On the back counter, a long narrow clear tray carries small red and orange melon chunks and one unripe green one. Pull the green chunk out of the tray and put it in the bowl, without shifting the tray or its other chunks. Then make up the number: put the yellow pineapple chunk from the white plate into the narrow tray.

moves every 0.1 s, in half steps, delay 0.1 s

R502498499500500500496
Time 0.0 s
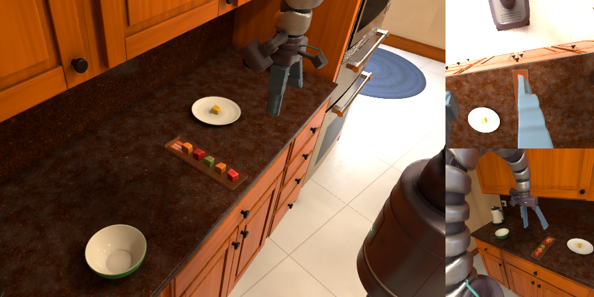C541 R542640452499600500445500417116e588529434

R499504502
R494512505500500500488
R485530510501500502500
R474550517505502506483
R464570525507502510500
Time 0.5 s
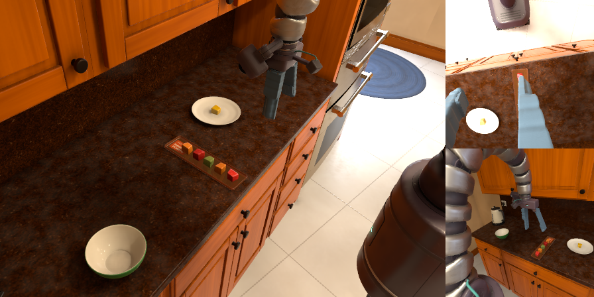C541 R539646454499600500444500417098e586532436

R459584527511502518478
R454590530515504521500
R454588530516506523479
R451588532517506526500
R451590532517504526482
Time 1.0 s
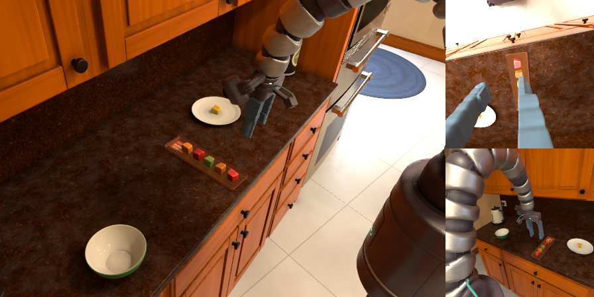C541 R525673464484598513441501419054e572549438

R448584535515504525500
R446582536516504523500
R443578539516504523500
R440574543516504523500
R442564541513504518500
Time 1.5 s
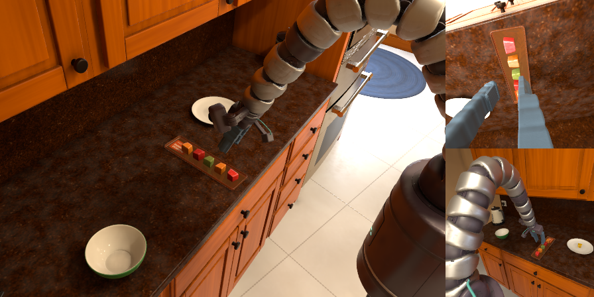C541 R511694474469592525438501421041e560567438

R448552535509502513500
R457530525
R477520516
R487504509
R495498503
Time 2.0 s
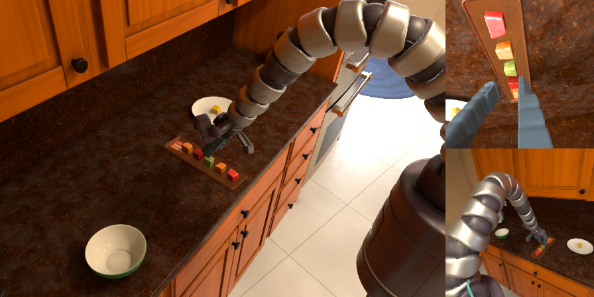C541 R500705481464588530437500422041e551583440

hold
hold
hold
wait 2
R504494499
hold
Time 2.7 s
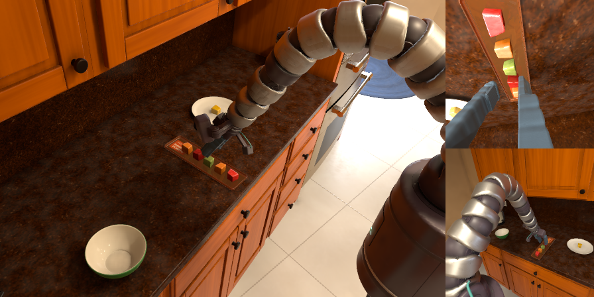C541 R499705482463588530437500422041e551584440

hold
hold
R500506500
R502516499
R502528499
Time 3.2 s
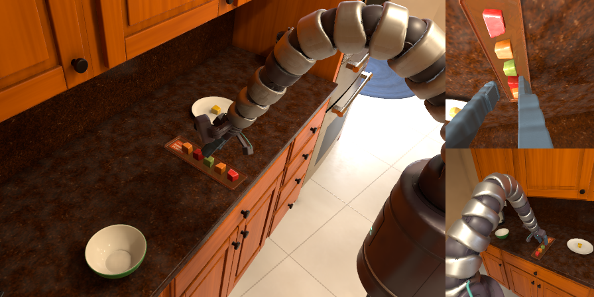C541 R499707482463588530437500422041e550585440

R502534499501498502500
R502532501
R504524501
R502516501500500500500
R502514499
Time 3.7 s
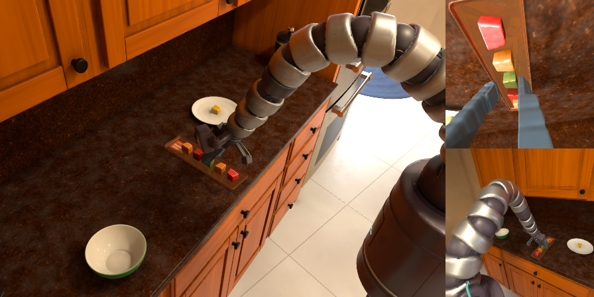C541 R500715482462587530438500422041e549592440

R502510499
R502504499499500502486
R504500501
R507498504500500500500
hold
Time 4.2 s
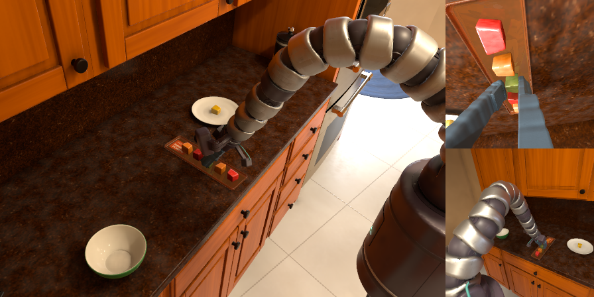C541 R500717482462587530438500422027e549595440

hold
hold
R502498499500500500489
hold
hold
hold
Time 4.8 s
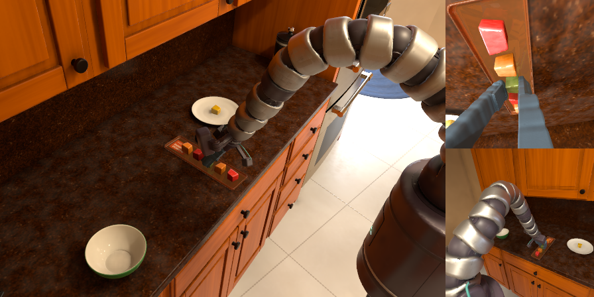C541 R500717482462588530438500422024e549595441

hold
hold
R502486501
R502472501
R502450499
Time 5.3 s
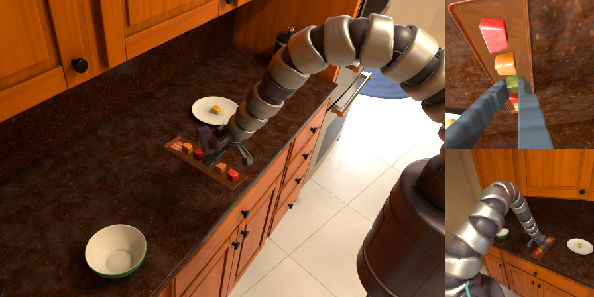C541 R500716482462587530438500422022e549594441

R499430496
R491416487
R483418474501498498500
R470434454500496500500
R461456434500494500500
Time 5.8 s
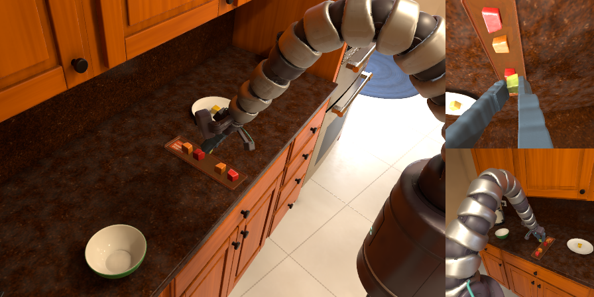C541 R498697478461587530439500421022e552579438

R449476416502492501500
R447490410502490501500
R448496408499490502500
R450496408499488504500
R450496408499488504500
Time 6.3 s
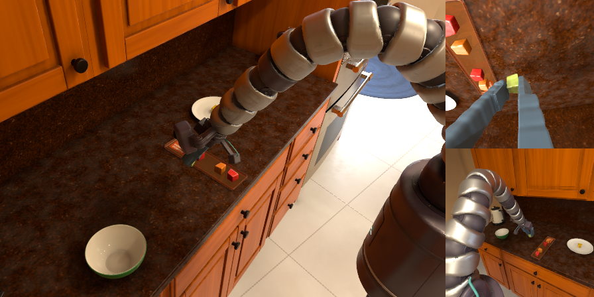C541 R482694452459587527446501416022e545576415

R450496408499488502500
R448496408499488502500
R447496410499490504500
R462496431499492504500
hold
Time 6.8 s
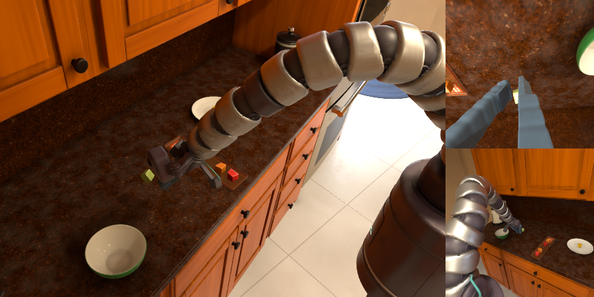C541 R469694428456586524454501411016e541581399

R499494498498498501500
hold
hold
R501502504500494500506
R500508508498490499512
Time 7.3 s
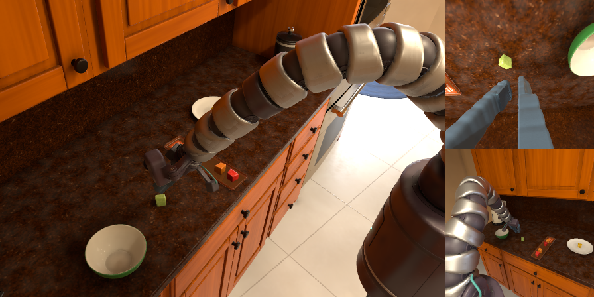C541 R468694428455586523456500410017e540580401

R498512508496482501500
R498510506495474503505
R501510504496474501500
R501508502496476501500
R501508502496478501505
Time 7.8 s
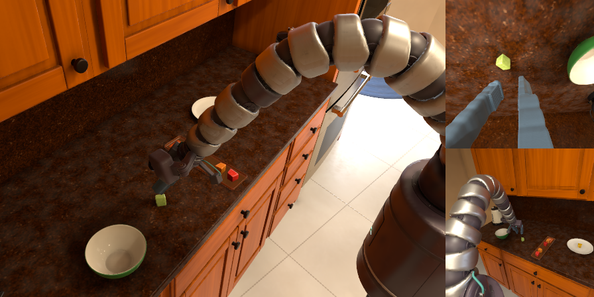C541 R467698430452587511473497404033e539581413

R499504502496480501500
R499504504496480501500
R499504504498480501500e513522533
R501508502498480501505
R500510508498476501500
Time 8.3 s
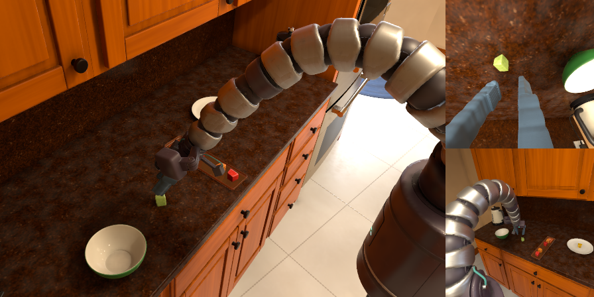C541 R466700431450587498492493401041e544586428

R504510507496474501500
R502510509498472501500
R500512508498472501500
R500514508498478501500
R498508508499486502500
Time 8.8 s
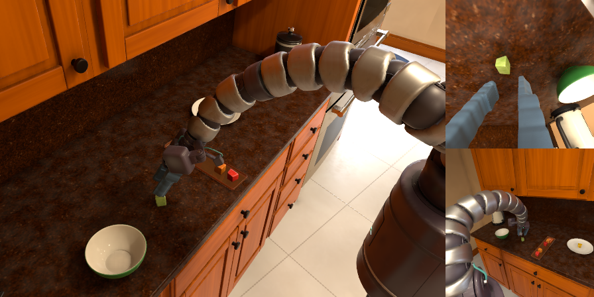C541 R466705434453586480519488403043e545598432

R501504502
hold
hold
hold
hold
hold
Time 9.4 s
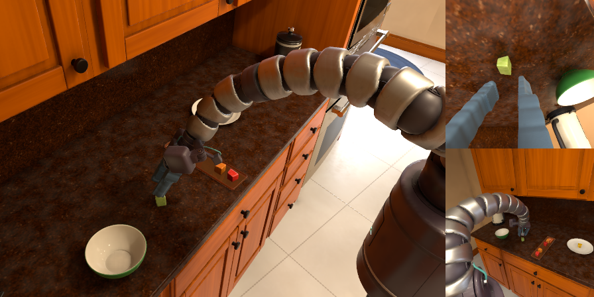C541 R466706434453586480522489403043e545600432

hold
R503494503
hold
R501496502
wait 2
R501502502
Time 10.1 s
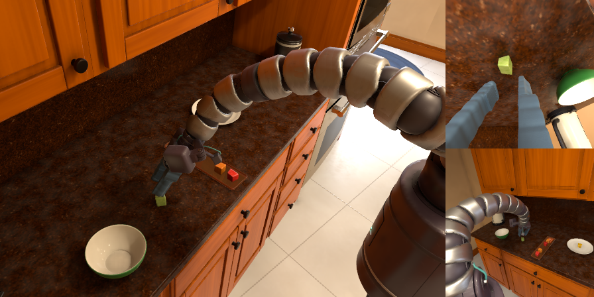C541 R466706434453586480522489403043e545600432

R501510504
R500522506500498500500
R503530505
R503536503
R504528501
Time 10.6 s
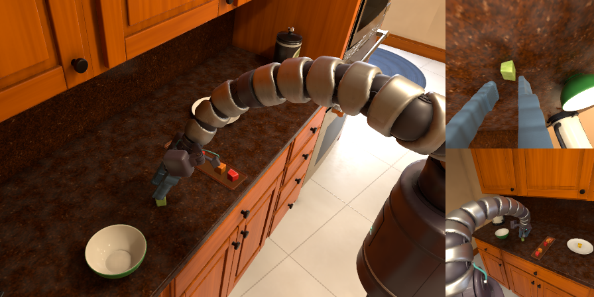C541 R465712435454586479523488403043e543605432

R504522499
R504518499
R504512501
R504506501500500500484
R501500502
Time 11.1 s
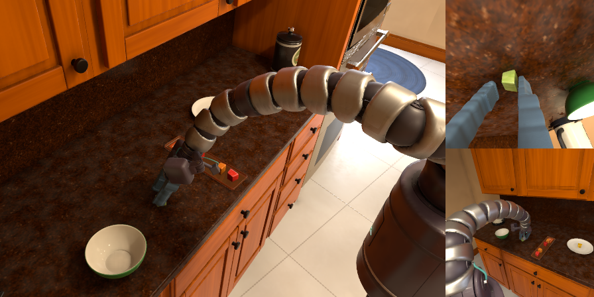C541 R465718435453586479523489403043e541610431

R501496504
R501496504
R501496504499500502489
hold
hold
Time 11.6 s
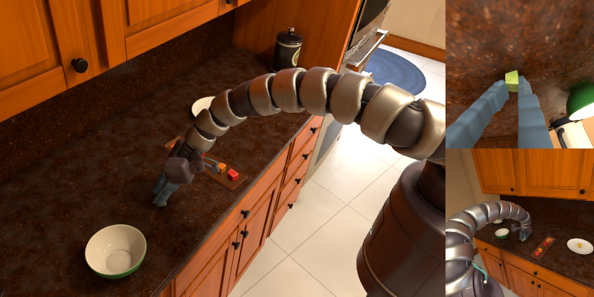C541 R465718436453586478523488403022e541611432

R502496501
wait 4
R502496499
hold
R502496499
hold
hold
R502484501
R502470501
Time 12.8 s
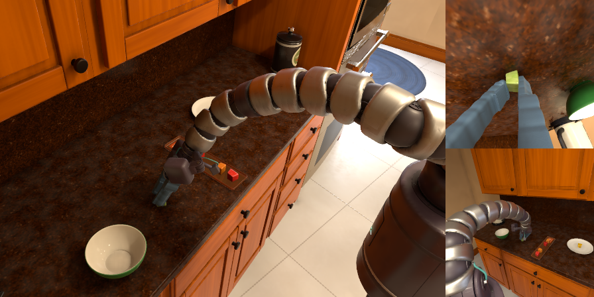C541 R465718436453586479523488403021e541611431

R502446499
R503428497501500498500
R498412487501504498500
R491414474502510499500e512432481
R479432450504516499500e503444455
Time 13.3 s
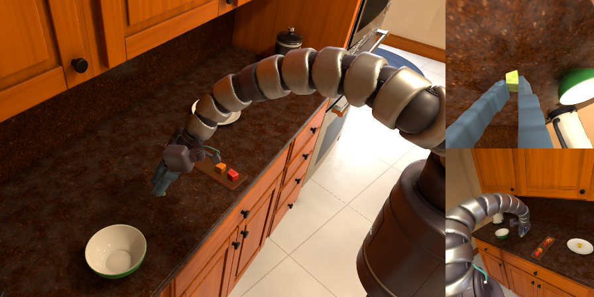C541 R465703434452586481521490403021e544598432

R472460425504522499500
R464482408506526502500
R461492405508528502500
R460494401507528504500e472502383
R461494399505528504500e480518369
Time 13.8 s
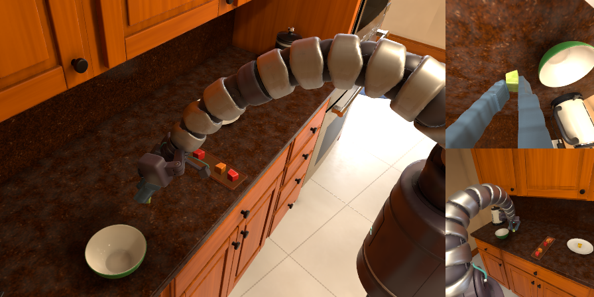C541 R456694415450587496500495400021e540587413

R462496403507528504500
R462498410510528503500
R467500421507522504500
R472506433507514504500
R483510458
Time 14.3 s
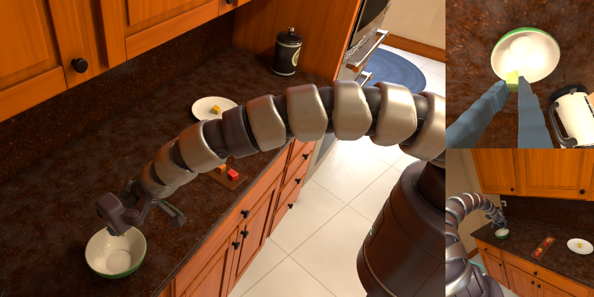C541 R445694389451586511476499403021e534594379

R494514479501502502500
R500506492
R502498499499500502500
R504496501
hold
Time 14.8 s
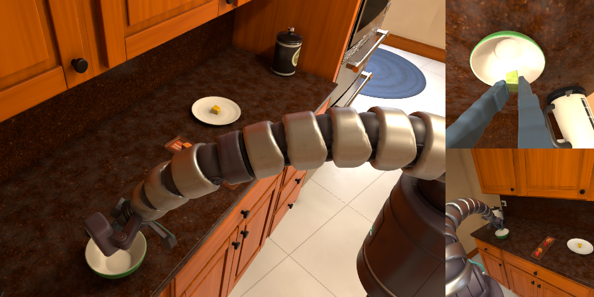C541 R442697382450585514474500403021e533600371

hold
hold
R503494503
hold
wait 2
R504504499
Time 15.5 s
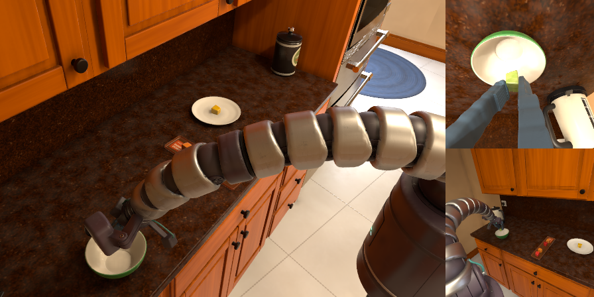C541 R442697382450585514474500404021e533600371

R506516500
R506532500
R504546499
R502546499
R502536501
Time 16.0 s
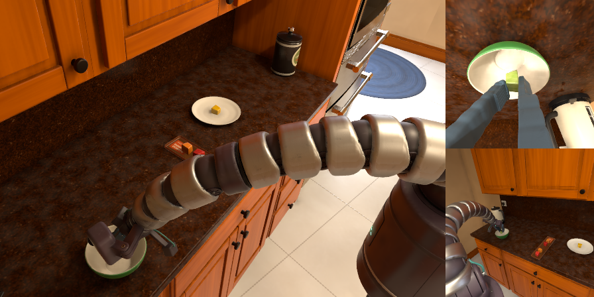C541 R442706382450586514474501404021e532605370

R504528501
R506526502
R504520499
R504514499
R502508501
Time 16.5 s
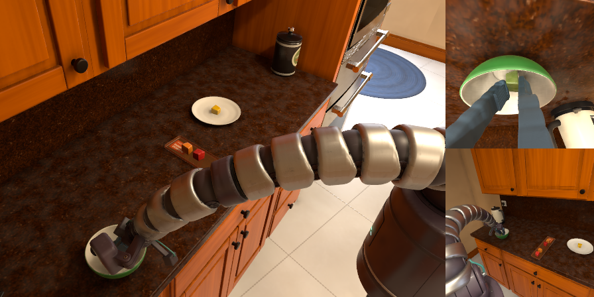C541 R442714382450585514474500404021e531612370

R502502501e501514496
hold
hold
hold
R502494501
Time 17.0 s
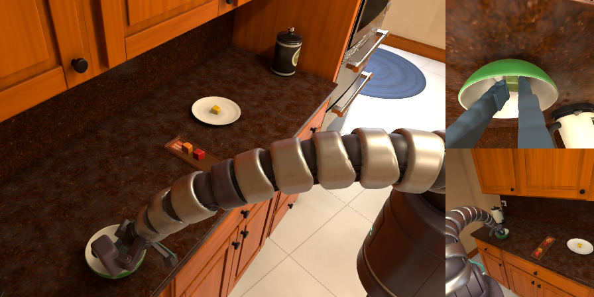C541 R442716382450585514474500403021e531614370

hold
hold
hold
R502496499
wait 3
R504494501500500500511
hold
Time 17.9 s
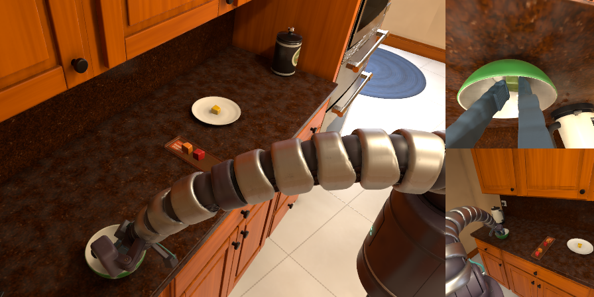C541 R442716382450585514474500403021e531614369

hold
R502496501
R502490501
R501480496
R502460494
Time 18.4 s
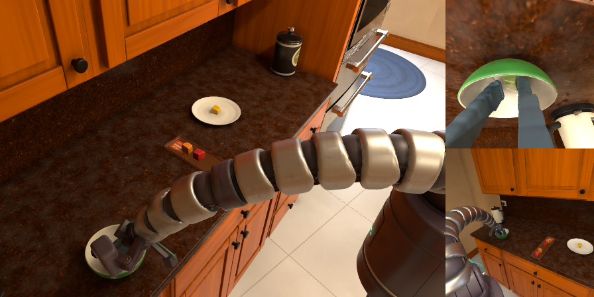C541 R442715382450585514474500403032e531614369

R502438499
R506422508
R510414522
R517424542
R526450568501502498500
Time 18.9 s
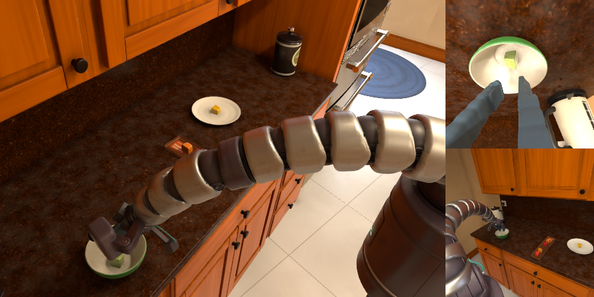C541 R443698383449585514474500403032e534600372

R530472588501504498500e516476559
R535490600501506498500e519490564
R538498605501508498504e517490572
R537500607501510498500e508484579
R538502605501510498500e510480586
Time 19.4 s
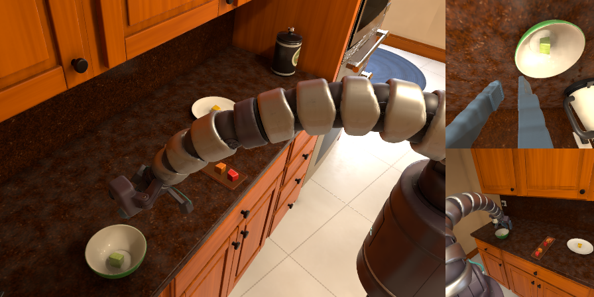C541 R452692409450585516469500405036e541592394

R537498602500510500500e510482586
R538498605498510499500e512484589
R540500605498510499500e512486589
R537496607498510499503e515486586
R539498603498510499500e513494577
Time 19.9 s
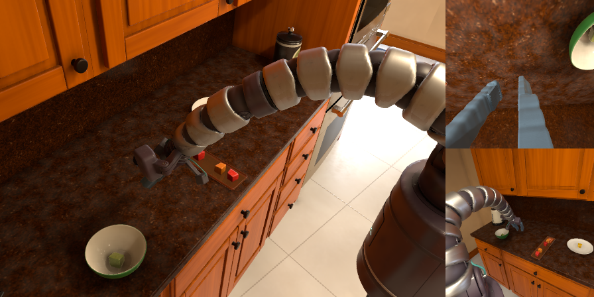C541 R461693438451585521460500408037e545588416

R539498603498510499500
R538498605500510500500
R537500607500510500500
R536500604500512500500
R537500602500512500500
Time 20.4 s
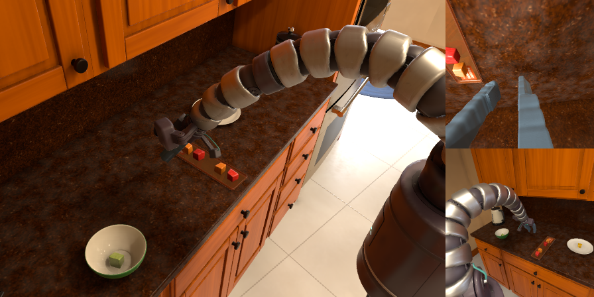C541 R470694464453585525453500412039e550588432

R539498603500510500500
R538498605500510500500
R537500602500510500500
R537500602500510500500
R537498602500510500500
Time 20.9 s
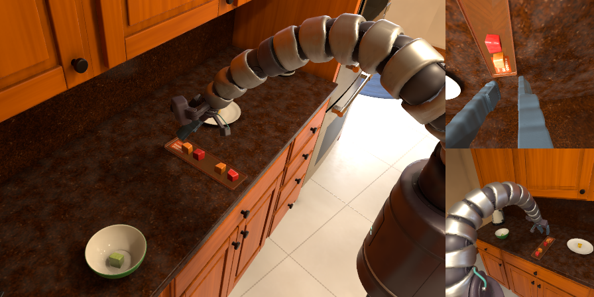C541 R480695492456585529444500417039e553588449

R536498604502510501507
R537500602502510501500
R537500602502512501500
R535498602501512502500
R534498606501510502500
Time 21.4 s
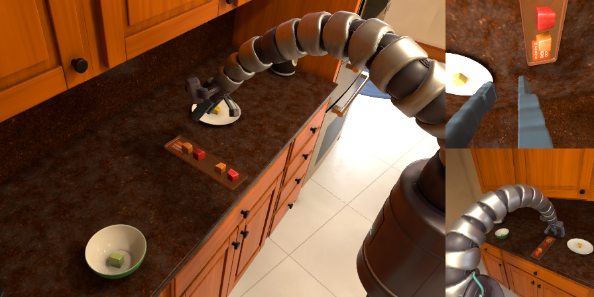C541 R489696520460585533436500423046e557591465

R536500604502508501500
R535500602502506501500e512548545
R537504602502506501500e513558548
R531510593
R527526571
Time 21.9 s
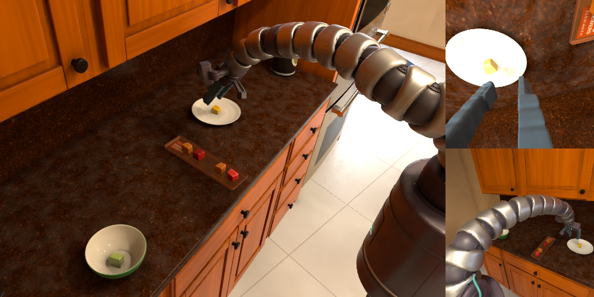C541 R499697549462586534432499427046e561602479

R516530544506502502500
R508526521
R503516503
hold
hold
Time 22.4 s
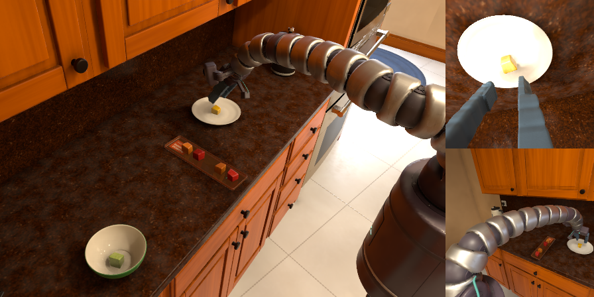C541 R503704560462585536431500428046e562613486

R502496499500500500500
hold
hold
hold
R501496496
R500498494
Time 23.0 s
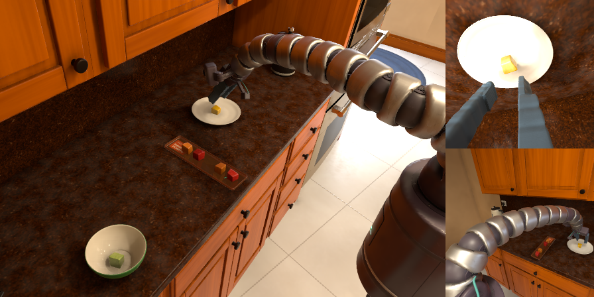C541 R503704560462585536431500428046e563613486

hold
hold
hold
R498504499
R496514501500498500500
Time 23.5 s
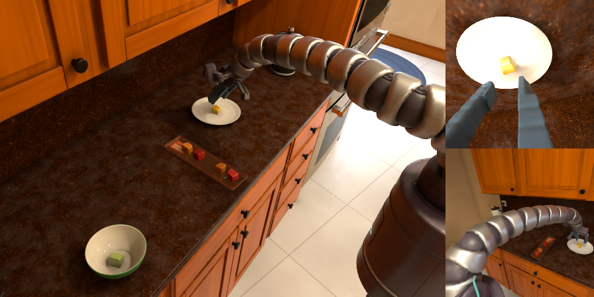C541 R502705560462585536431500428046e562613485

R498526499
R499532498502496501500
R499530498
R501526498
R502520499
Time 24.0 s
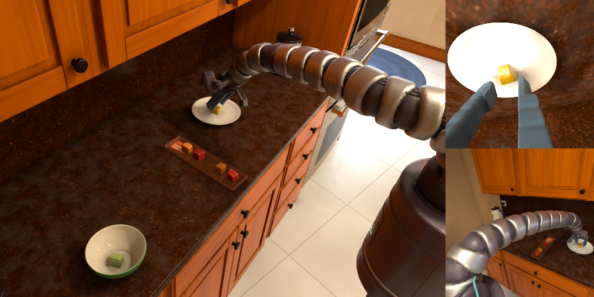C541 R501713560462585536433500426046e562621486

R501514498
R501506498
R501500498499500502486
R502496501
R506496502
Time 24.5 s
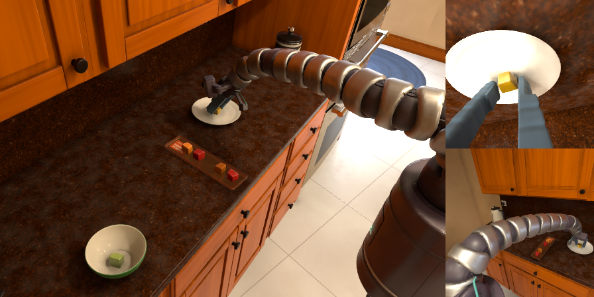C541 R502717560461585535432500426034e562625487

R504496501
hold
hold
R501496498500500500490
hold
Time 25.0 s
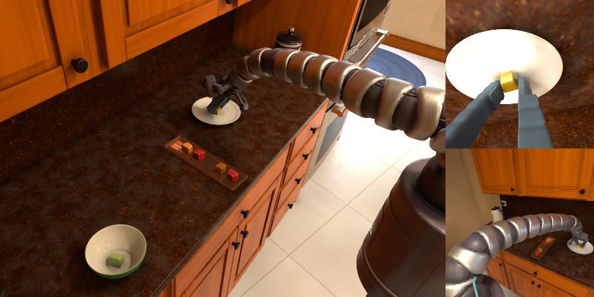C541 R502717561461585535432499426032e563625488

hold
hold
hold
hold
R501486496502500501494
R501472496
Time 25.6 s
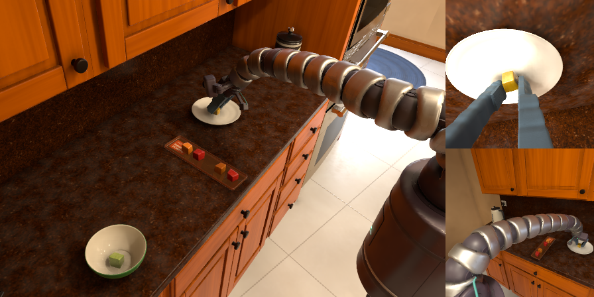C541 R502717561461585535432500426028e563625488

R501450498
R503440497499500498500
R502440486
R500448471
R500472444e491454466
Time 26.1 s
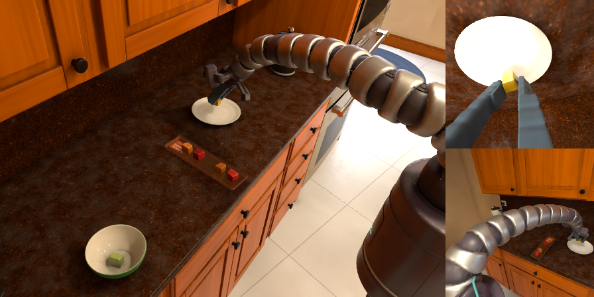C541 R502704559460584536432500426028e563612486

R499486418497498497500
R501498402497498495500
R500498394495496494500
R499500391495496494500
R500500394495496494500
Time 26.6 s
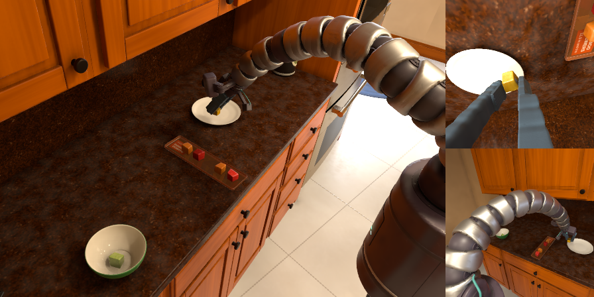C541 R501701535460585535434500425028e564597476

R499496396495496494500
R501498396495496496500e506486452
R503496399497496497500e513494448
R505500399497498495500e511496447
R501498398499498496500e509496448
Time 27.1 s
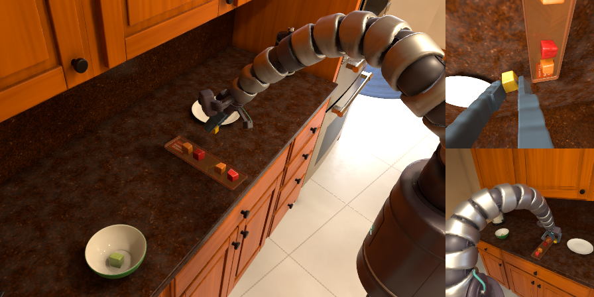C541 R500702508461586532437500423028e566591462

R501500398499498498500e512498458
R502500407499498498500e507496469
R504504424e497492480
R512516445e494498492
R512518472
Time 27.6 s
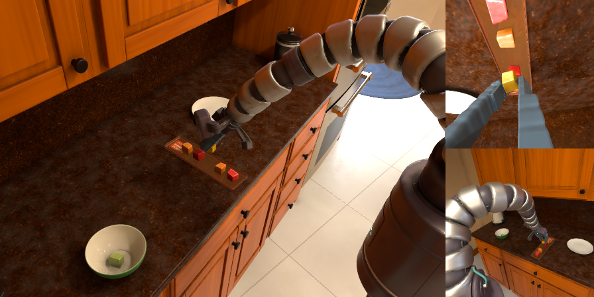C541 R499703484462587532438501422028e569591450

R509508490496500499500
R505500497
hold
hold
hold
hold
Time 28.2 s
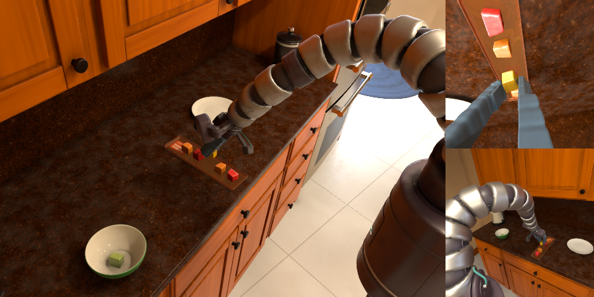C541 R500705482462588530438500422028e568592450

R502498499
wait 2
R505506504
R506516508e488510505
R504526507e484516504
R504534501e481522501
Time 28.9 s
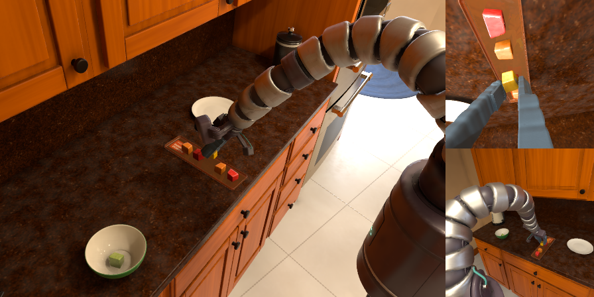C541 R500707483462588530438500422028e568593451

R506534500e481522501
R504524499e483518501
R502518499e485514500
R504516501e489514501
R502510499e490510499
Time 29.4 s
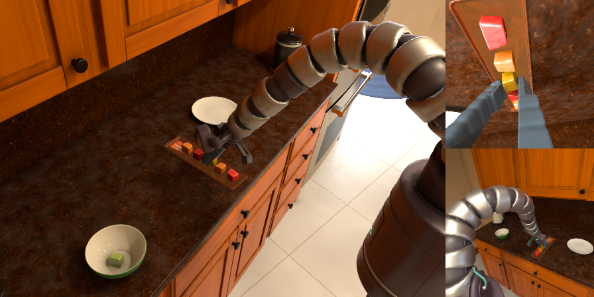C541 R500716483462588530438500422028e563598451

R502502499e490506499
R502498499e492502500
Re496502501
hold
hold
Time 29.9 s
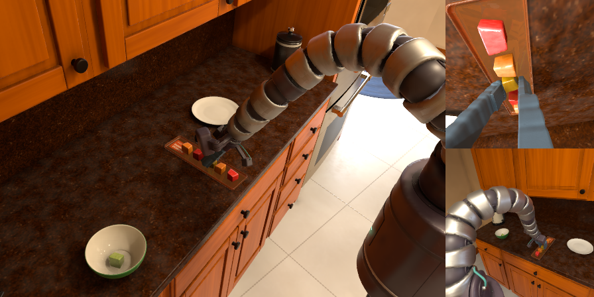C541 R500718483462588530438500422028e562599451

R500496500500500500511
hold
hold
hold
R504494499
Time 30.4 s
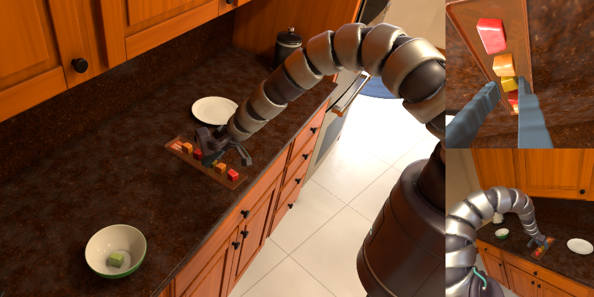C541 R500718483462588530438500422039e562599451

R501486496
R499474496
R499454496
R503434497500500500508
R515422490500500500500
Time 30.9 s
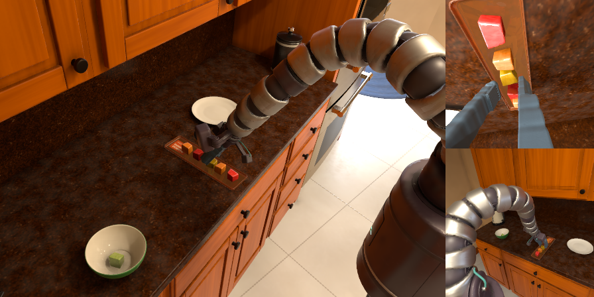C541 R500712482462587530438500422039e564595451

R530418482500500500533
R555432468
R576450460497500497540
R585460452497500497525
R589470451
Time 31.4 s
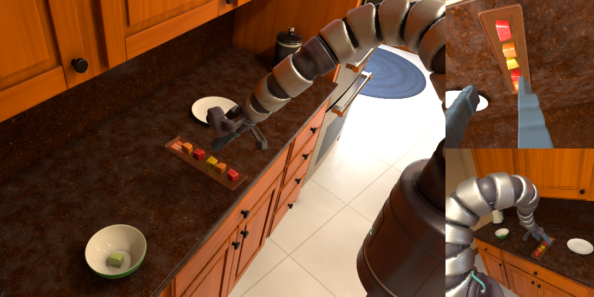C541 R510693476461586532437500422089e582583456

R581480457
R568488461e498434491
R546494472e473432484
R536498477e482452484
Re492480493
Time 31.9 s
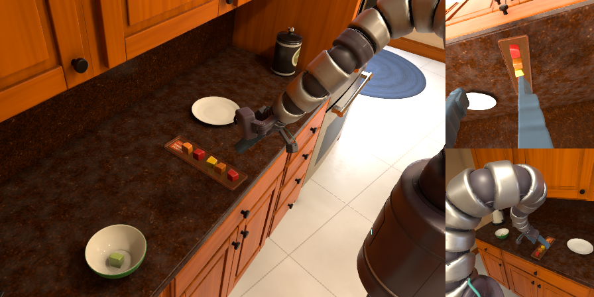C541 R526686466460586532438500422100e595576458

hold
hold
hold
hold
hold
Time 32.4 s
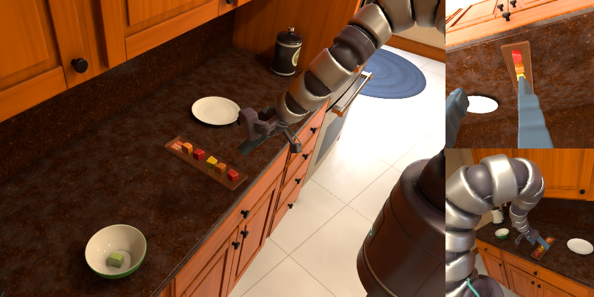C541 R528686465462587531437500422100e594573457

hold
hold
hold
hold
hold
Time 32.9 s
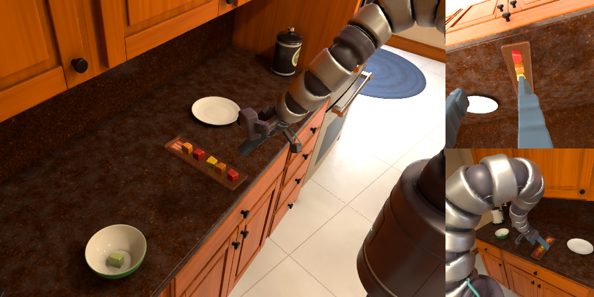C541 R528686465462588530437500422100e594573457

hold
hold
hold
hold
hold
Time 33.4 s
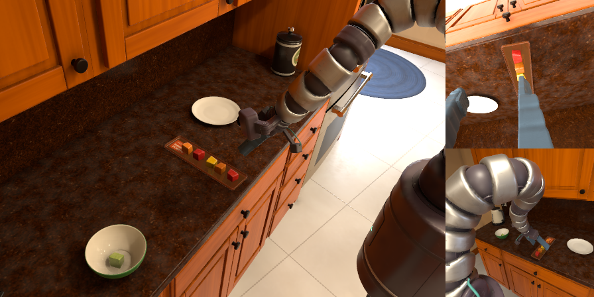C541 R528686465462588530437500422100e594573457

done
